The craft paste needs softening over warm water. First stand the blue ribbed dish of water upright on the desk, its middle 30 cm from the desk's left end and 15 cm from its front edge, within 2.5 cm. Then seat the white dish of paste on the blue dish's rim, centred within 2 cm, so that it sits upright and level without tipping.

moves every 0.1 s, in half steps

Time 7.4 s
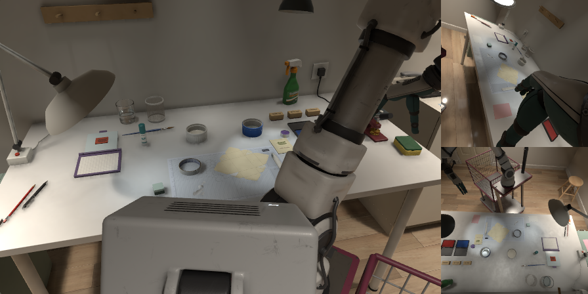C533 R615608439500600500416500554096t515488623i521606624m504606625r487607622e572512377

R501498497
Rt500499499i500502499
Rt500492497i500509496m500505498r500503499
Rt499485492i500515491m500514492r500509495
Rt501480487i500522485m500516489r500515490
Rt501483487m500515488r500517488
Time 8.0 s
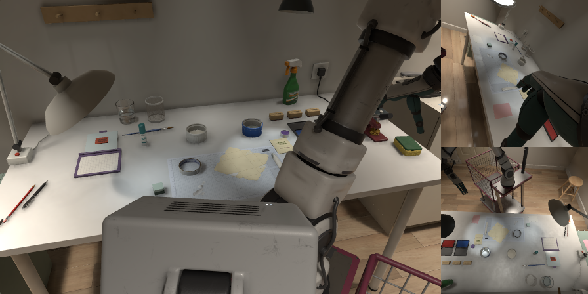C533 R615608439500600500416500554096t515474616i521619617m504618618r487615617e573512377

Rt499491492i500510491m500509492r500511491
Rt500495495i500504495m500508493r500508494
Rt500498497m500505496r500506495
Rt500500499i500499501m500501500r500502498
R496498501500502500500t500508508i500489510m500489510r500488510
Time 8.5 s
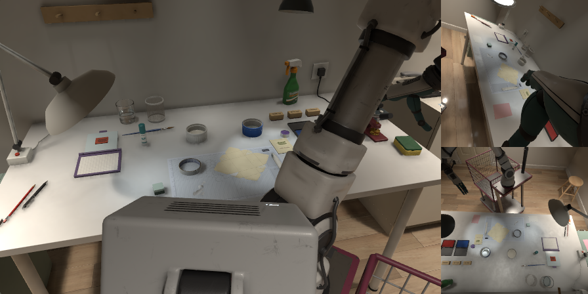C533 R615608439500600500416500554096t515464607i521629607m504630609r487630606e573512377

R493502509499504503500t500512510m500488510r500488510
R486510525495508504500t500512508i500487509m500487509r500487509
R477518541494514507500t500509505m500494504r500493504
R464524557493520509500i500495503m500495503
R459530570492524512500
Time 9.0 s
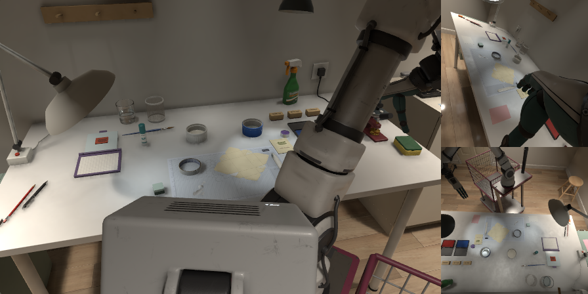C533 R610612448495600495422499563096t515479618i521614619m504615621r487614618e573514382

R454534580491526514500t500499500i500501500m500499500
R452536581491526514500t500501499i500494502m500497501
R450536582491526514500t500496498i500499501m500500501
R451534579493526516500t500501500m501500500
R453536578495526515500t500509503i500497501m500498500
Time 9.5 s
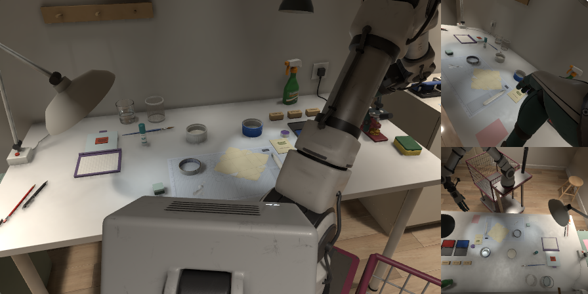C533 R595622471479597489440496580096t515478618i521612621m504613622r487614618e575521396

R455536578495526515500t500502501i500500499m500500499
R453536578496528517500t500499500i500501499m500501500
R453536578496528517500t500497499m500502500
R451536579498526518500
R454534580500526517500
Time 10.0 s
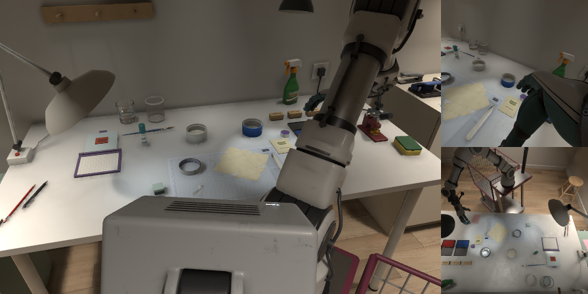C533 R582633493461592491463493593096t515481619i521612620m504613621r487614618e576530409

R453536578500526517500
R453534578500526517500
R451536579500526517500
R453536578502526516500
R453536576503526518500
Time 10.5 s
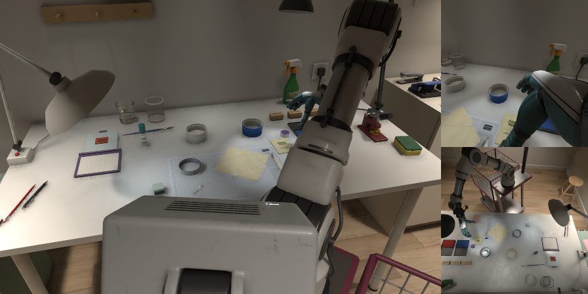C533 R568644516446584501488491599096t515481619i521612620m504614621r487614618e577542421

R451536579505528517500
R453536578505526517500
R453536576507526517500
R458532568506524515500
R464526557504520511500
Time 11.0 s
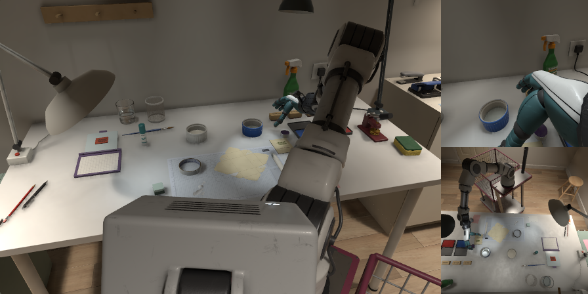C533 R554654538435574518513488598096t515481619i521612620m504614621r487614618e577556432

R474516542505514509500
R484510525504510505500
R494504511503506503500
hold
R502496499
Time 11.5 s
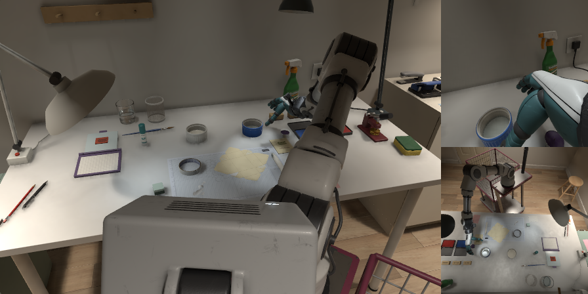C533 R550657545433570525521486597096t515481619i521612620m504614621r487614618e576562435

hold
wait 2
R500494496
R500492496
R502492495
hold
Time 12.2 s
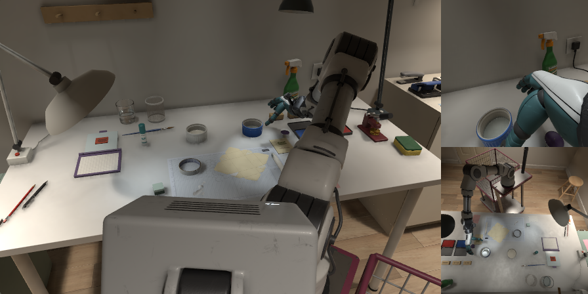C533 R550657545433570525521486597096t515481619i521612620m504614621r487614618e576562435

hold
R499496498
hold
R496500500
R492508501
R483522507
R474534510
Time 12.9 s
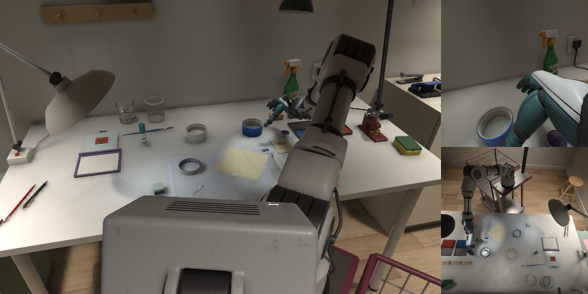C533 R548660546433570525521486597096t515481619i521612620m504614621r487614618e576564437

R468536512
R468534511
R469530508e492534518
R470526505e492530514
R472522505
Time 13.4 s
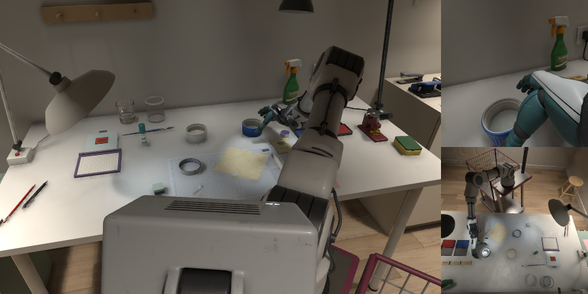C533 R540670549433570525521486597096t515481619i521612620m504614621r487614618e573572441

R474522504t500502501i500498501m500496502r500497502
R482514503t500510505i500490505m500488504r500488504
R486510501m500488503r500488503
R491506499t500510504i500491504m500489502r500489502
R497502497t500509501i500492501r500494500
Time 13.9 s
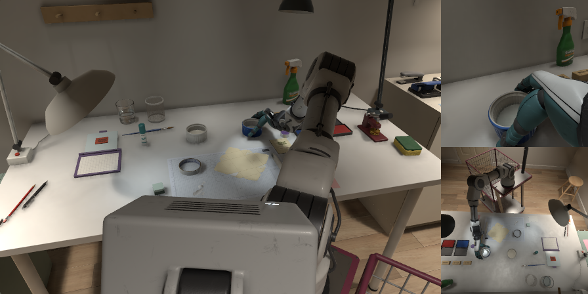C533 R534675551433570525521486597096t515490624i521603625m504601625r487601621e570576444

R501498497t500496498i500493500m500494500r500494500
Rt500493498i500500501m500495500r500495500
Rt500504501i500499501m499500500r500495500
Rt500518503i500493501m500499500
Rt500527503i499485501m500497500
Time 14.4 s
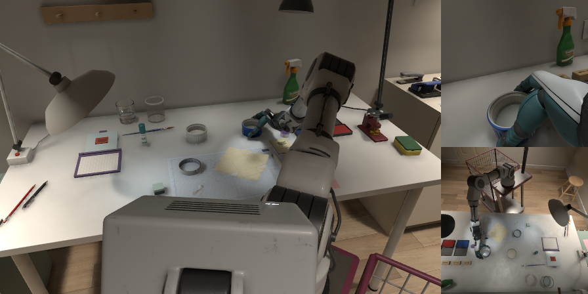C533 R534675551433570525521486597090t515493624i521600626m504596625r488593621e570576444

R499496498t500527502i499485501m500495500
Rt500523501i500485501m500495500r500499500
Ri500485501m500495500
Rt500519500i500487501r500499500
Rt500518501i500488501m500496500
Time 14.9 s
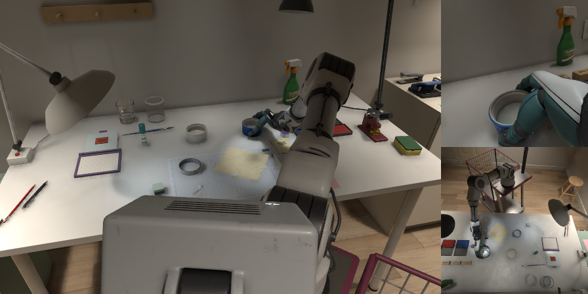C533 R534675551433570525521486597082t515499625i521596625m504594625r488592621e570576444

Rt500517501i500489502
Rt500514501i500490501m500497500
Rt500512501i500491501m500498500
R501490497
R501480497t500511501i500492501
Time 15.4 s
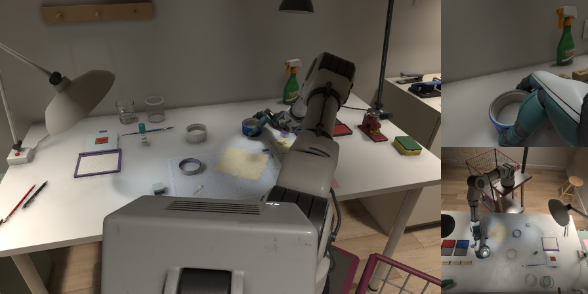C533 R534675551433570525521486597082t514498624i521596625m504594625r488592621e570576444

R501462497t501510501
R500446496t502510501i500493501m500498500
R500438496t502510501m500499500
R501440497t502509501e503466486
R500450500e504476488
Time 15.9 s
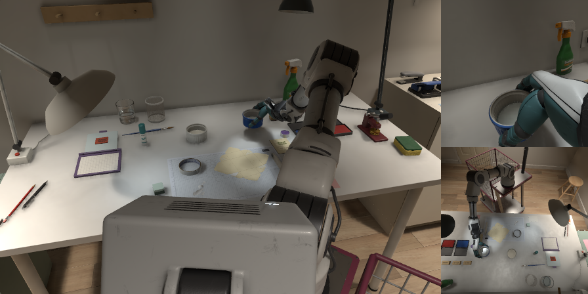C533 R534662551433570525521486597083t514498624i521596625m504594625r488592621e570567441

R499466498t502508501i499494501e502486493
R499482496
hold
Ri500493501
hold
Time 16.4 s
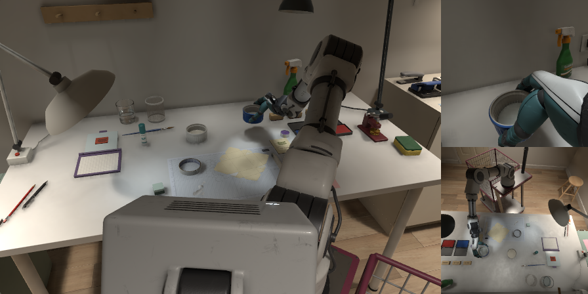C533 R534659551433570525521486597083t515497624i520596625m504594625r488592621e570565439

R499494496
R493494492500498500500
R483494485500496500500
R468496474500492500500
R451496461500488500500
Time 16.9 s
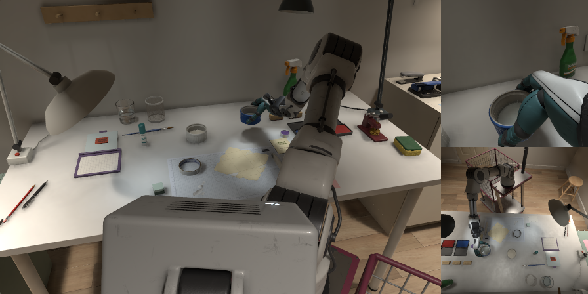C533 R530659548432570523518486597083t515497624i521596625m504594625r488592621e569563439

R434496446500486500500
R421496436500482500500e483480496
R416498434500480500500e483482496
R414498433500478500500e478484500
R411496432500478500500e474484499
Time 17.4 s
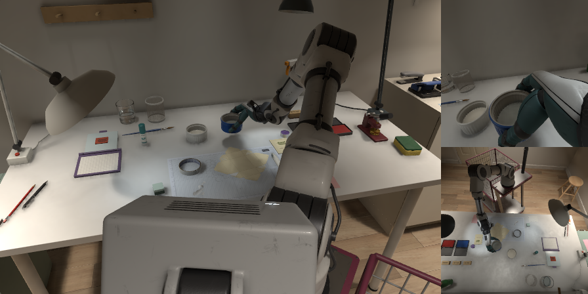C533 R509659531430570511502486599083t515497624i521596625m504594625r488592621e563557438

R416496434500480500500e475486501
R414498433500480500500e473490502
R412498434500480500500e471490503
R412498434500480500500t500508501e469492503
R414496433500478500500
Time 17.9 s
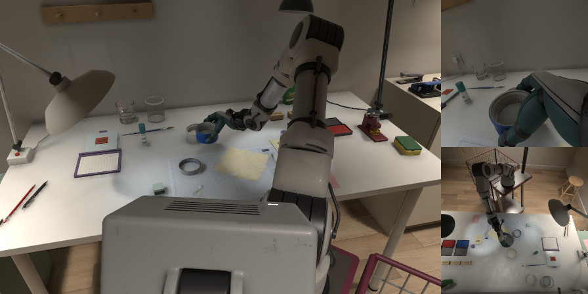C533 R485660513429570498483486598083t515497624i521596625m504594625r488592621e555553438

R413496431500478500500
R414498433500480500500t501508501e464498506
R412498434500480500500e466502507
R414498435498480501500
R414496433498480501500
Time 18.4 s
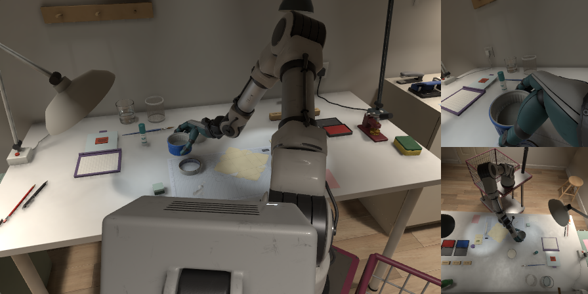C533 R461660495431570484465486593083t514497624i521596625m504594625r488592621e545551439

R414496433500480500500e457504506
R414498435500480500500e460508507
R412498434501478502500e454510507
R412496434501478502500e451510506
R412496434500480500500e450510504
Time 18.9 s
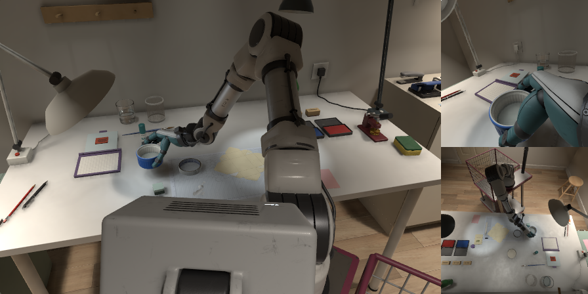C533 R437661477435570471447486584083t514497624i521596625m504594625r488592621e532552440

R414498433500480500500e450512504
R414498433500480500500t502508501m499499500e448514503
R411498432500480500500e445516502
R414496435500480500500e447518501
R414496435500480500500e447520501
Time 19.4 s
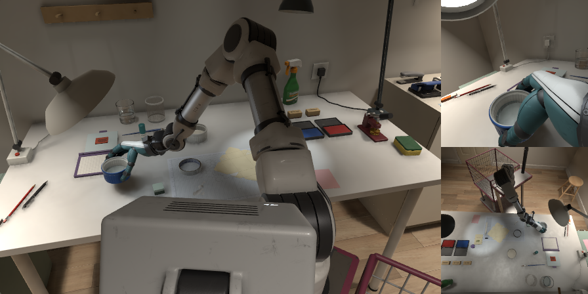C533 R412662458442570458432486572083t515497624i521596625m503594625r488592621e517556441

R414498435500480500500e444524500
R424506442502482499500e447528501
R435512450501486502500e454532503
R454524464501490502500e462536506
R472534477500494500500e471538509
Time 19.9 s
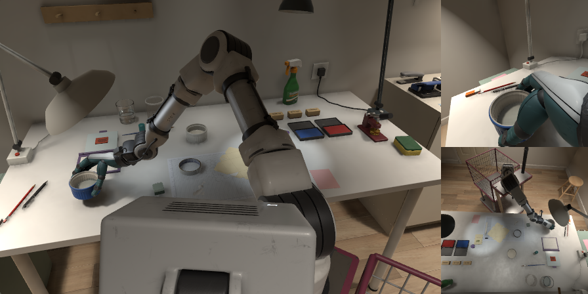C533 R393666444449570450422486561083t515497624i521596625m503594625r488592621e503563441

R489534487e482534509
R496528495
R499522498
R501518497t501506501i500495501
R501510497t500503500i500498500m501500500
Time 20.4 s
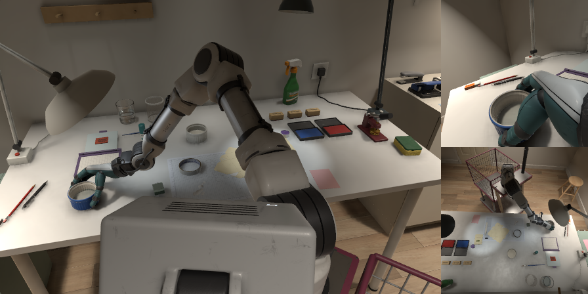C533 R391674442449570449421486560083t515497624i521596625m503594625r488592621e500570443

R501502497t500499500i500501500m500501500r500501500
R502498499t500497500i500503500m500503500r500503500
Rt500495500i500504500m499505500r500505500
Rt500488497i500512497m500514498r500514499
Rt500486495i500514495m501516496r500517496
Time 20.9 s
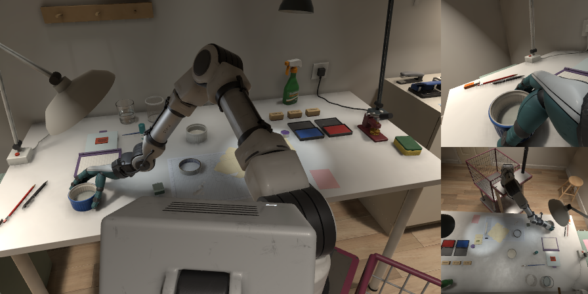C533 R391675442449570450421486560096t515490623i521603624m503601625r488598621e499571443

Rt500490496r500515496
Ri500504498
Rt500499499
Rm500501500
hold
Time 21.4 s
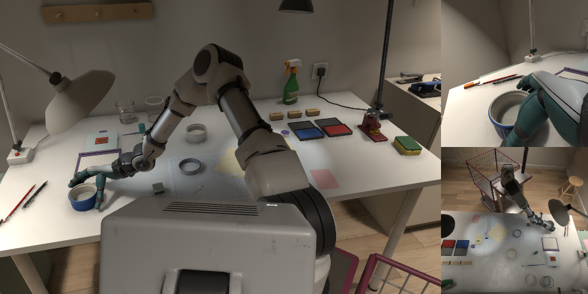C533 R392675442449570450421486560096t515481619i521613620m504613621r487613617e499571443

hold
R503490503
R511480511
R519468522
R528458532
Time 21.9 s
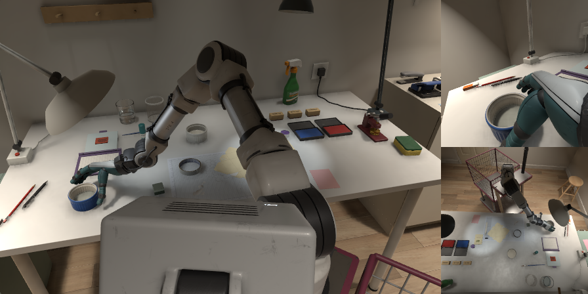C533 R394672445449570450421486560096t515481619i521613620m504614621r487613617e502568443

R533452541e544474502
R538452543500502500500
R550462551500506500500
R560474560500510500500
R569484567500514500500
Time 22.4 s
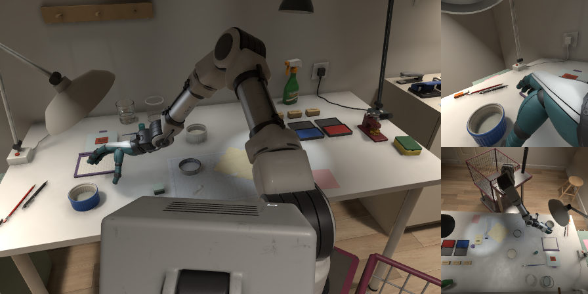C533 R406662459447570452424486563096t515481619i521613620m504614621r487613617e514561443

R577492571500518500500
R580496572500518500500
R577496571500518500500e554502507
R580496572501518502500e553502505
R579496570501518502500e545502504
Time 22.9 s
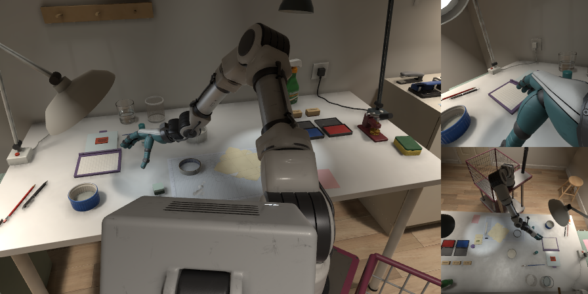C533 R427661480440570461436486575096t515481619i521613620m504614621r487613617e528559444

R580494572502518499500e541500501
R578494573502518499500e539502502
R577496571500518500500e536506503
R580496572500518500500e536508503
R577496571500518500500
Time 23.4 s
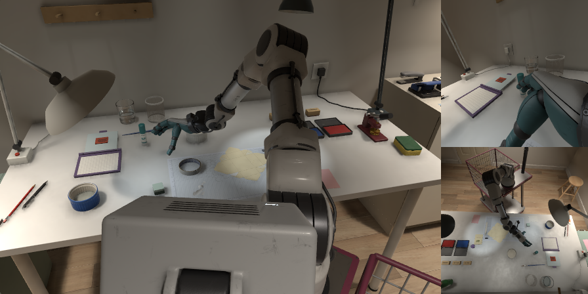C533 R448661501434570472449486585096t515481619i521613620m504614621r487613617e539559444

R577496571500518500500
R577494571500518500500
R577494571502518499500
R577494571502518499500
R579494570500518500500
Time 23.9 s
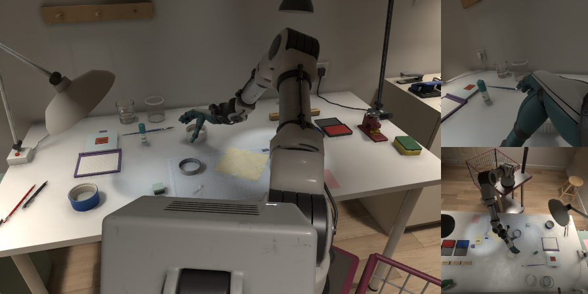C533 R469660522431570484464486592096t515481619i521613620m504614621r487613617e546562445

R576496569500518500500
R574496568502518499500
R564494561502516499500
R553494548500514500500
R536496533500510500500
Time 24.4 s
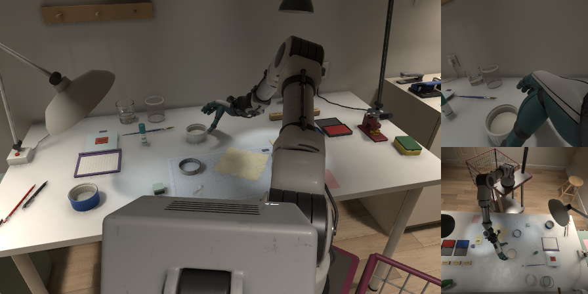C533 R488660539429570494478486597096t515481619i521613620m504614621r487613617e550567446

R523496521
R511496506
R504496499502502499500
hold
hold
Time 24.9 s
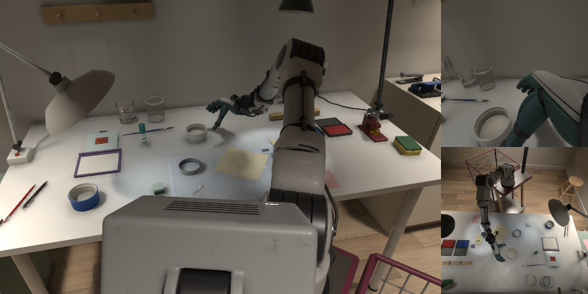C533 R491660542429570496481486597096t515481619i521613620m504614621r487613617e551568447

R493502498
R483512496
R471524492
R461532489
R460532490
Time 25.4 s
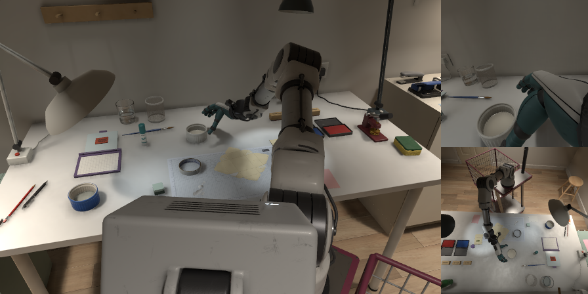C533 R485665542429570497481486597096t515481619i521613620m504614621r487613617e549572448

R462530491
R469524493
R473522491t500505503i500495504m500494504r500496503
R476518492t500512505i500489505m500488504r500490504
R483512494t500512505i500488505m500487503r500489504
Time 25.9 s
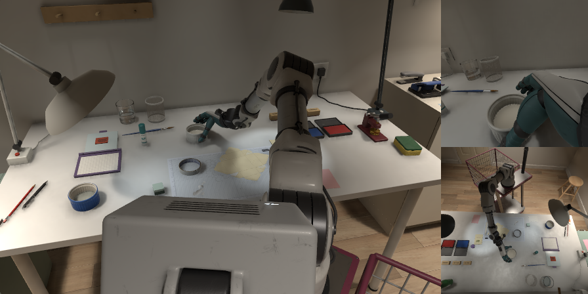C533 R476673540429570497481486597096t515485622i521608623m504608624r488609620e546578451

R490506495t500510503i500489503m500488501r500490502
R497502497t500496499i500492501m500494500r500494500
Ri501500500m500495500r500495500
Rt501500500i500500501m500499500r500494500
Rt500512502i500495501m500498500
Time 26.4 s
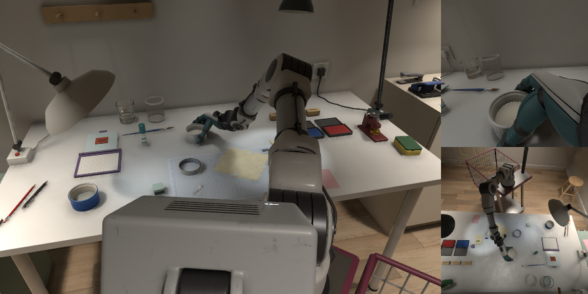C533 R475675540429570497481486597096t515487623i521600626m504596625r488597622e545579451

Rt500521504i499488502m500496500
Rt500519503i499486501m500495500
Rt500521503i499483500m500491500r500496500
Rr500494500
Rt500520503m500492500
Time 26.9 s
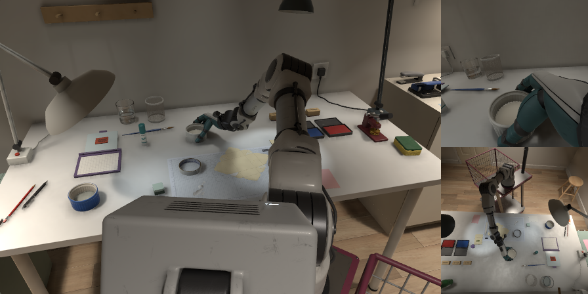C533 R475675540429570496481486597083t515495625i521594625m504592625r488591622e545579451

Ri500487501
Rt500520503m500493500
hold
hold
R501488497
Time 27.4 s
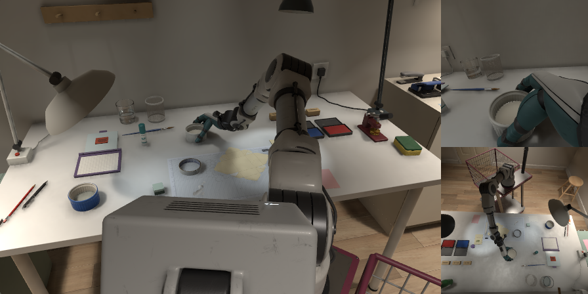C533 R475675540429570496481486597084t515495625i521595625m504593625r488588622e545579451

R501476497
R501458497
R501444497
R501436497
R500440496
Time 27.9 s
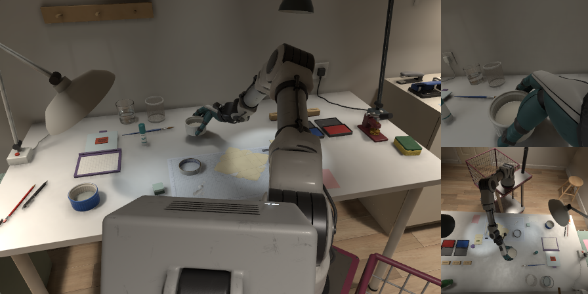C533 R475665540429570497481486597084t515495625i521595625m504593625r488588622e545571448

R501454497
R501470497
R501484497
hold
Rt500520502i500485501
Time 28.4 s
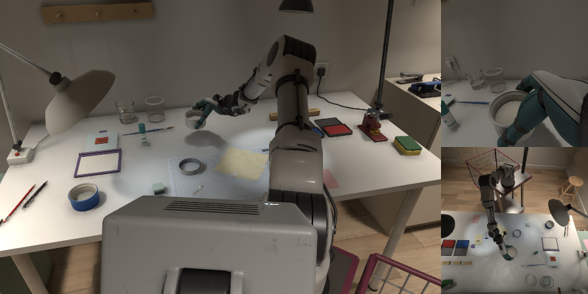C533 R475658540429570497481486597084t515495625i521595625m504593625r488588622e545567447

hold
R499496496
R494494490500498500500
R486494482500496500500t501518502
R475494469500492500500t501517502i500487501
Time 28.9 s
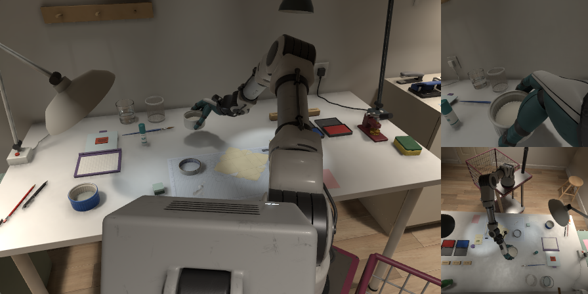C533 R473658538429570495480486597083t514496625i521594625m504592625r488588622e544566446

R464496456500488500500t501516502
R449494441500484500500t501515503m500494500
R441494431500482500500
R437494426500482500500t502515503i500489502
R433496423500480500500t502519503i500487501
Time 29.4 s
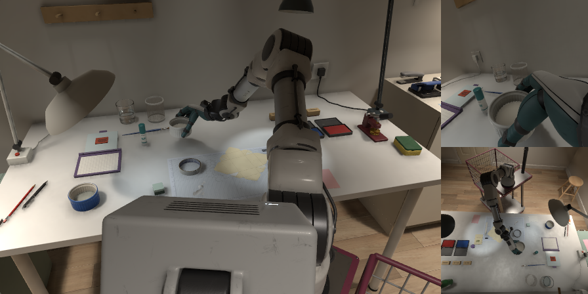C533 R460658522431570485466486593085t514493624i521595625m504592626r488588622e541562445

R433496423500480500500t502520503i500486501e482494498
R433494423500480500500i500485501
R433494423498480501500m500493499
R433496421498478501500
R433496423500478500500
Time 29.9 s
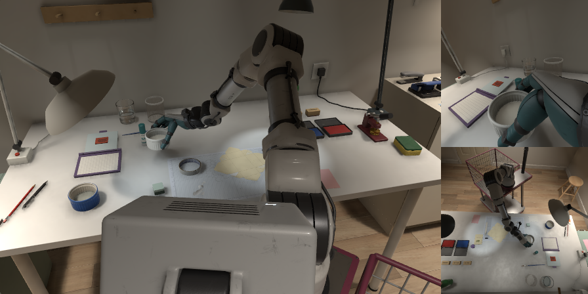C533 R441659501435570472449486585084t514495625i521594625m504592625r488588622e535559444

R433494423501480502500
R433494423501480502500
R434496425500480500500
R434496425500480500500
R433496421500480500500
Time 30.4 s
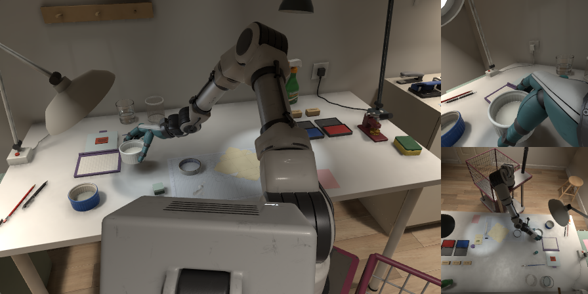C533 R423659480441570460434486573084t514495625i521594625m504592625r488588622e525558443

R434496425500480500500
R435494427500480500500
R446494439500484500500
R457496450500488500500e474508499
R470496462500492500500
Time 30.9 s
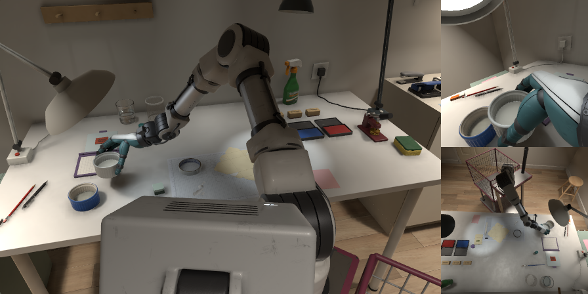C533 R407659462448570451423486562084t514495625i521594625m504592625r488588622e514559442

R483494479500494500500
R494494490
hold
hold
hold
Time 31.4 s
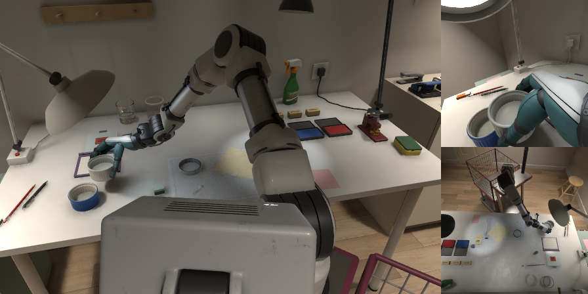C533 R405659459450570450421486560084t514495625i521594625m504592625r488588622e513559442

R495496491
R489496483
R479494469
R471494460
R466494451
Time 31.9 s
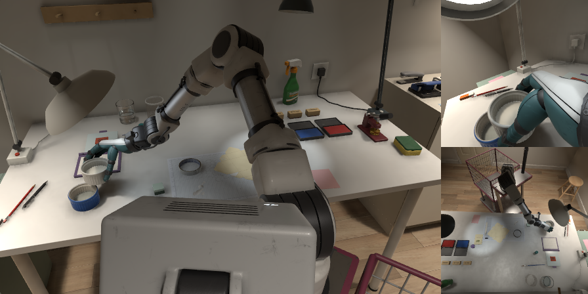C533 R400658454449570450421486560084t514495625i521594625m504592625r488588622e511559441

R466494451
R467496455
R472502462
R483510472
R492516484t502518503i499484501m500493500
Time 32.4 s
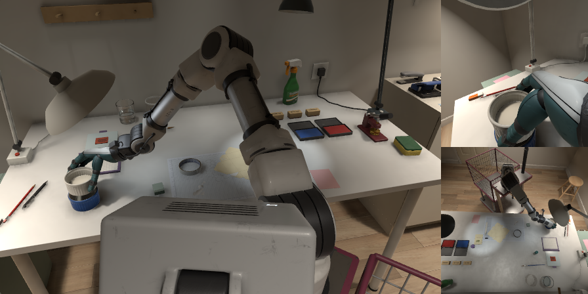C533 R392660443449570450421486560084t515495625i521594625m504592625r488588622e504560440

R498514494
R499510498t501513502i500488501m500495500
R501506497t500505501i500496501m500498500
R501500497t499500500i501501500m500501500r500501500
Rt500498500i500503500m500504500r500504500
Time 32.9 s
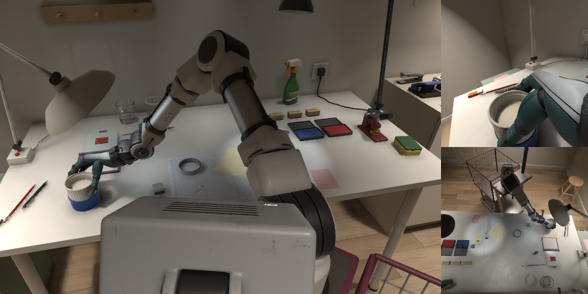C533 R392663443449570450421486560087t514493624i521595625m504593625r488588622e503562441

Rt500497499i500505500m500505500r500506500
Rt501487494i500518495m500520496r500518497
Rt501484491i500519493r500517497
R501498497t500489494i500511495r500516497
Rt500500499i500501499m501503499r500509498
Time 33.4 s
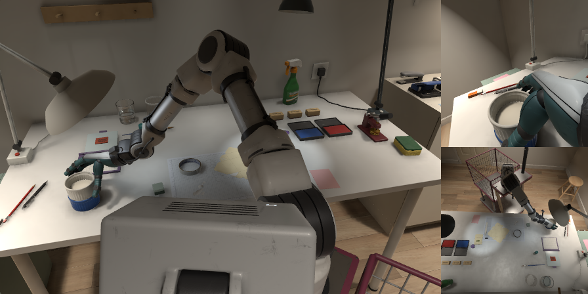C533 R392663443449570450421486560096t515477617i521615619m503613622r488609619e503562441

hold
Rt500503502
Rt500501501
Rt502500500
Rt500501500
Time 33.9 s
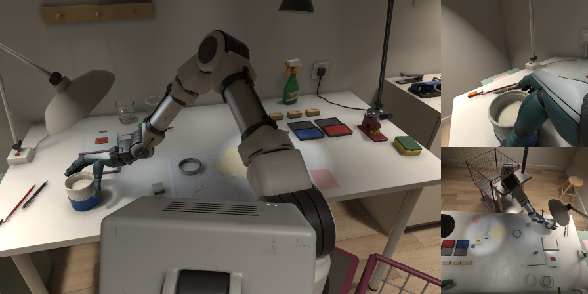C533 R392663443449570450421486560096t515481619i521613620m504613622r487613618e503562441

R503490503t499500500e510502505
R510484509t499500500e517500506
R519474521e525492503
R524466529e530484501
R534462543
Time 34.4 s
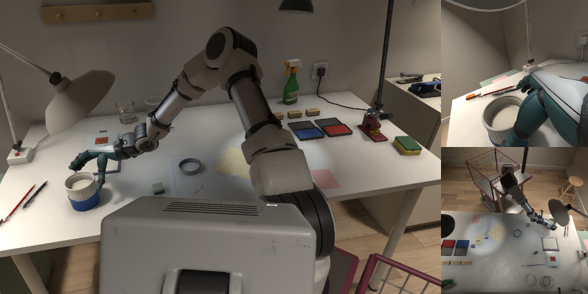C533 R395659448449570450421486560096t515481619i521613620m504613622r487613618e508560441

R541460550
R549462558
R550468562
R546472557
R537478546
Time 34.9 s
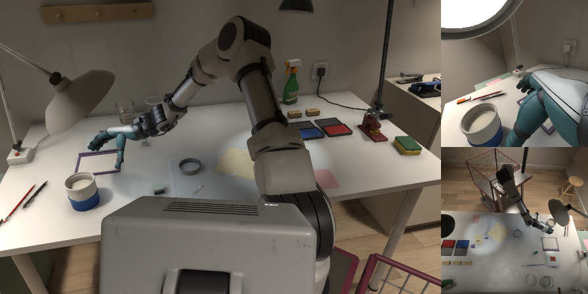C533 R408650464449570450421486560096t515481619i521613620m504613622r487613618e515554439

R525484531
R515490518
hold
R502496499
hold
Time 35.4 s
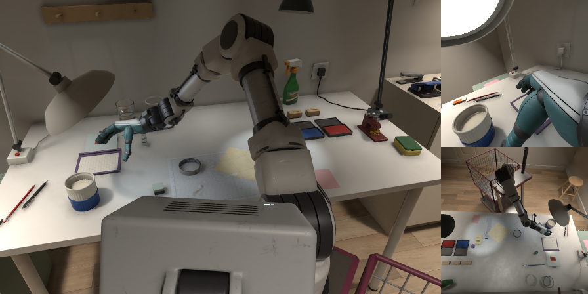C533 R411648469449570450421486560096t515481619i521613620m504613622r487613618e516553439

hold
hold
hold
hold
R499496496
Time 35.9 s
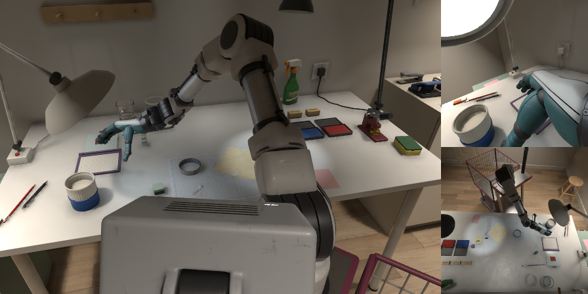C533 R411648469449570450421486560096t515481619i521613620m504613622r487613618e516553439

hold
hold
hold
hold
hold
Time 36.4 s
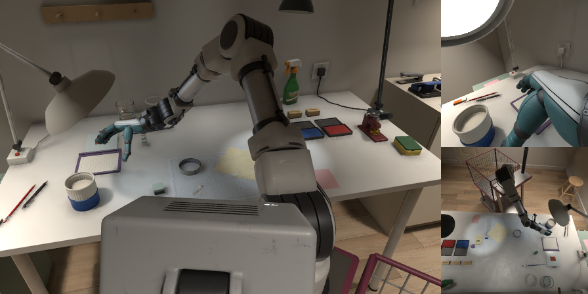C533 R411648469449570450421486560096t515481619i521613620m504613622r487613618e516553439

hold
hold
hold
hold
hold
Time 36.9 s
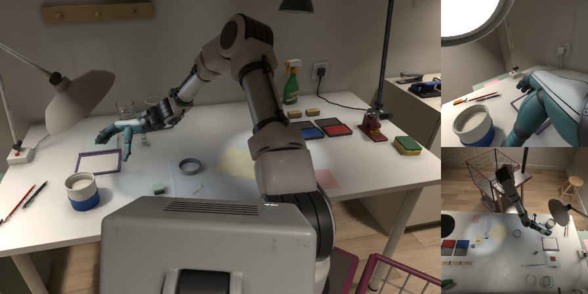C533 R411648469449570450421486560096t515481619i521613620m504613622r487613618e516553439

hold
hold
hold
hold
hold
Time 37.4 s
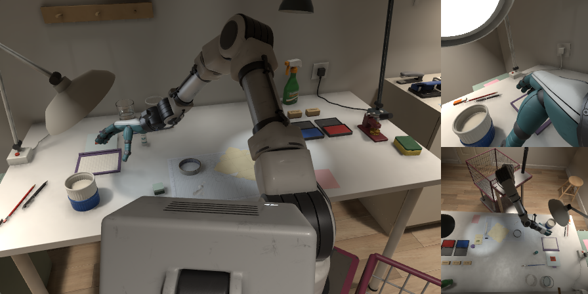C533 R411648469449570450421486560096t515481619i521613620m504613622r487613618e516553439

done
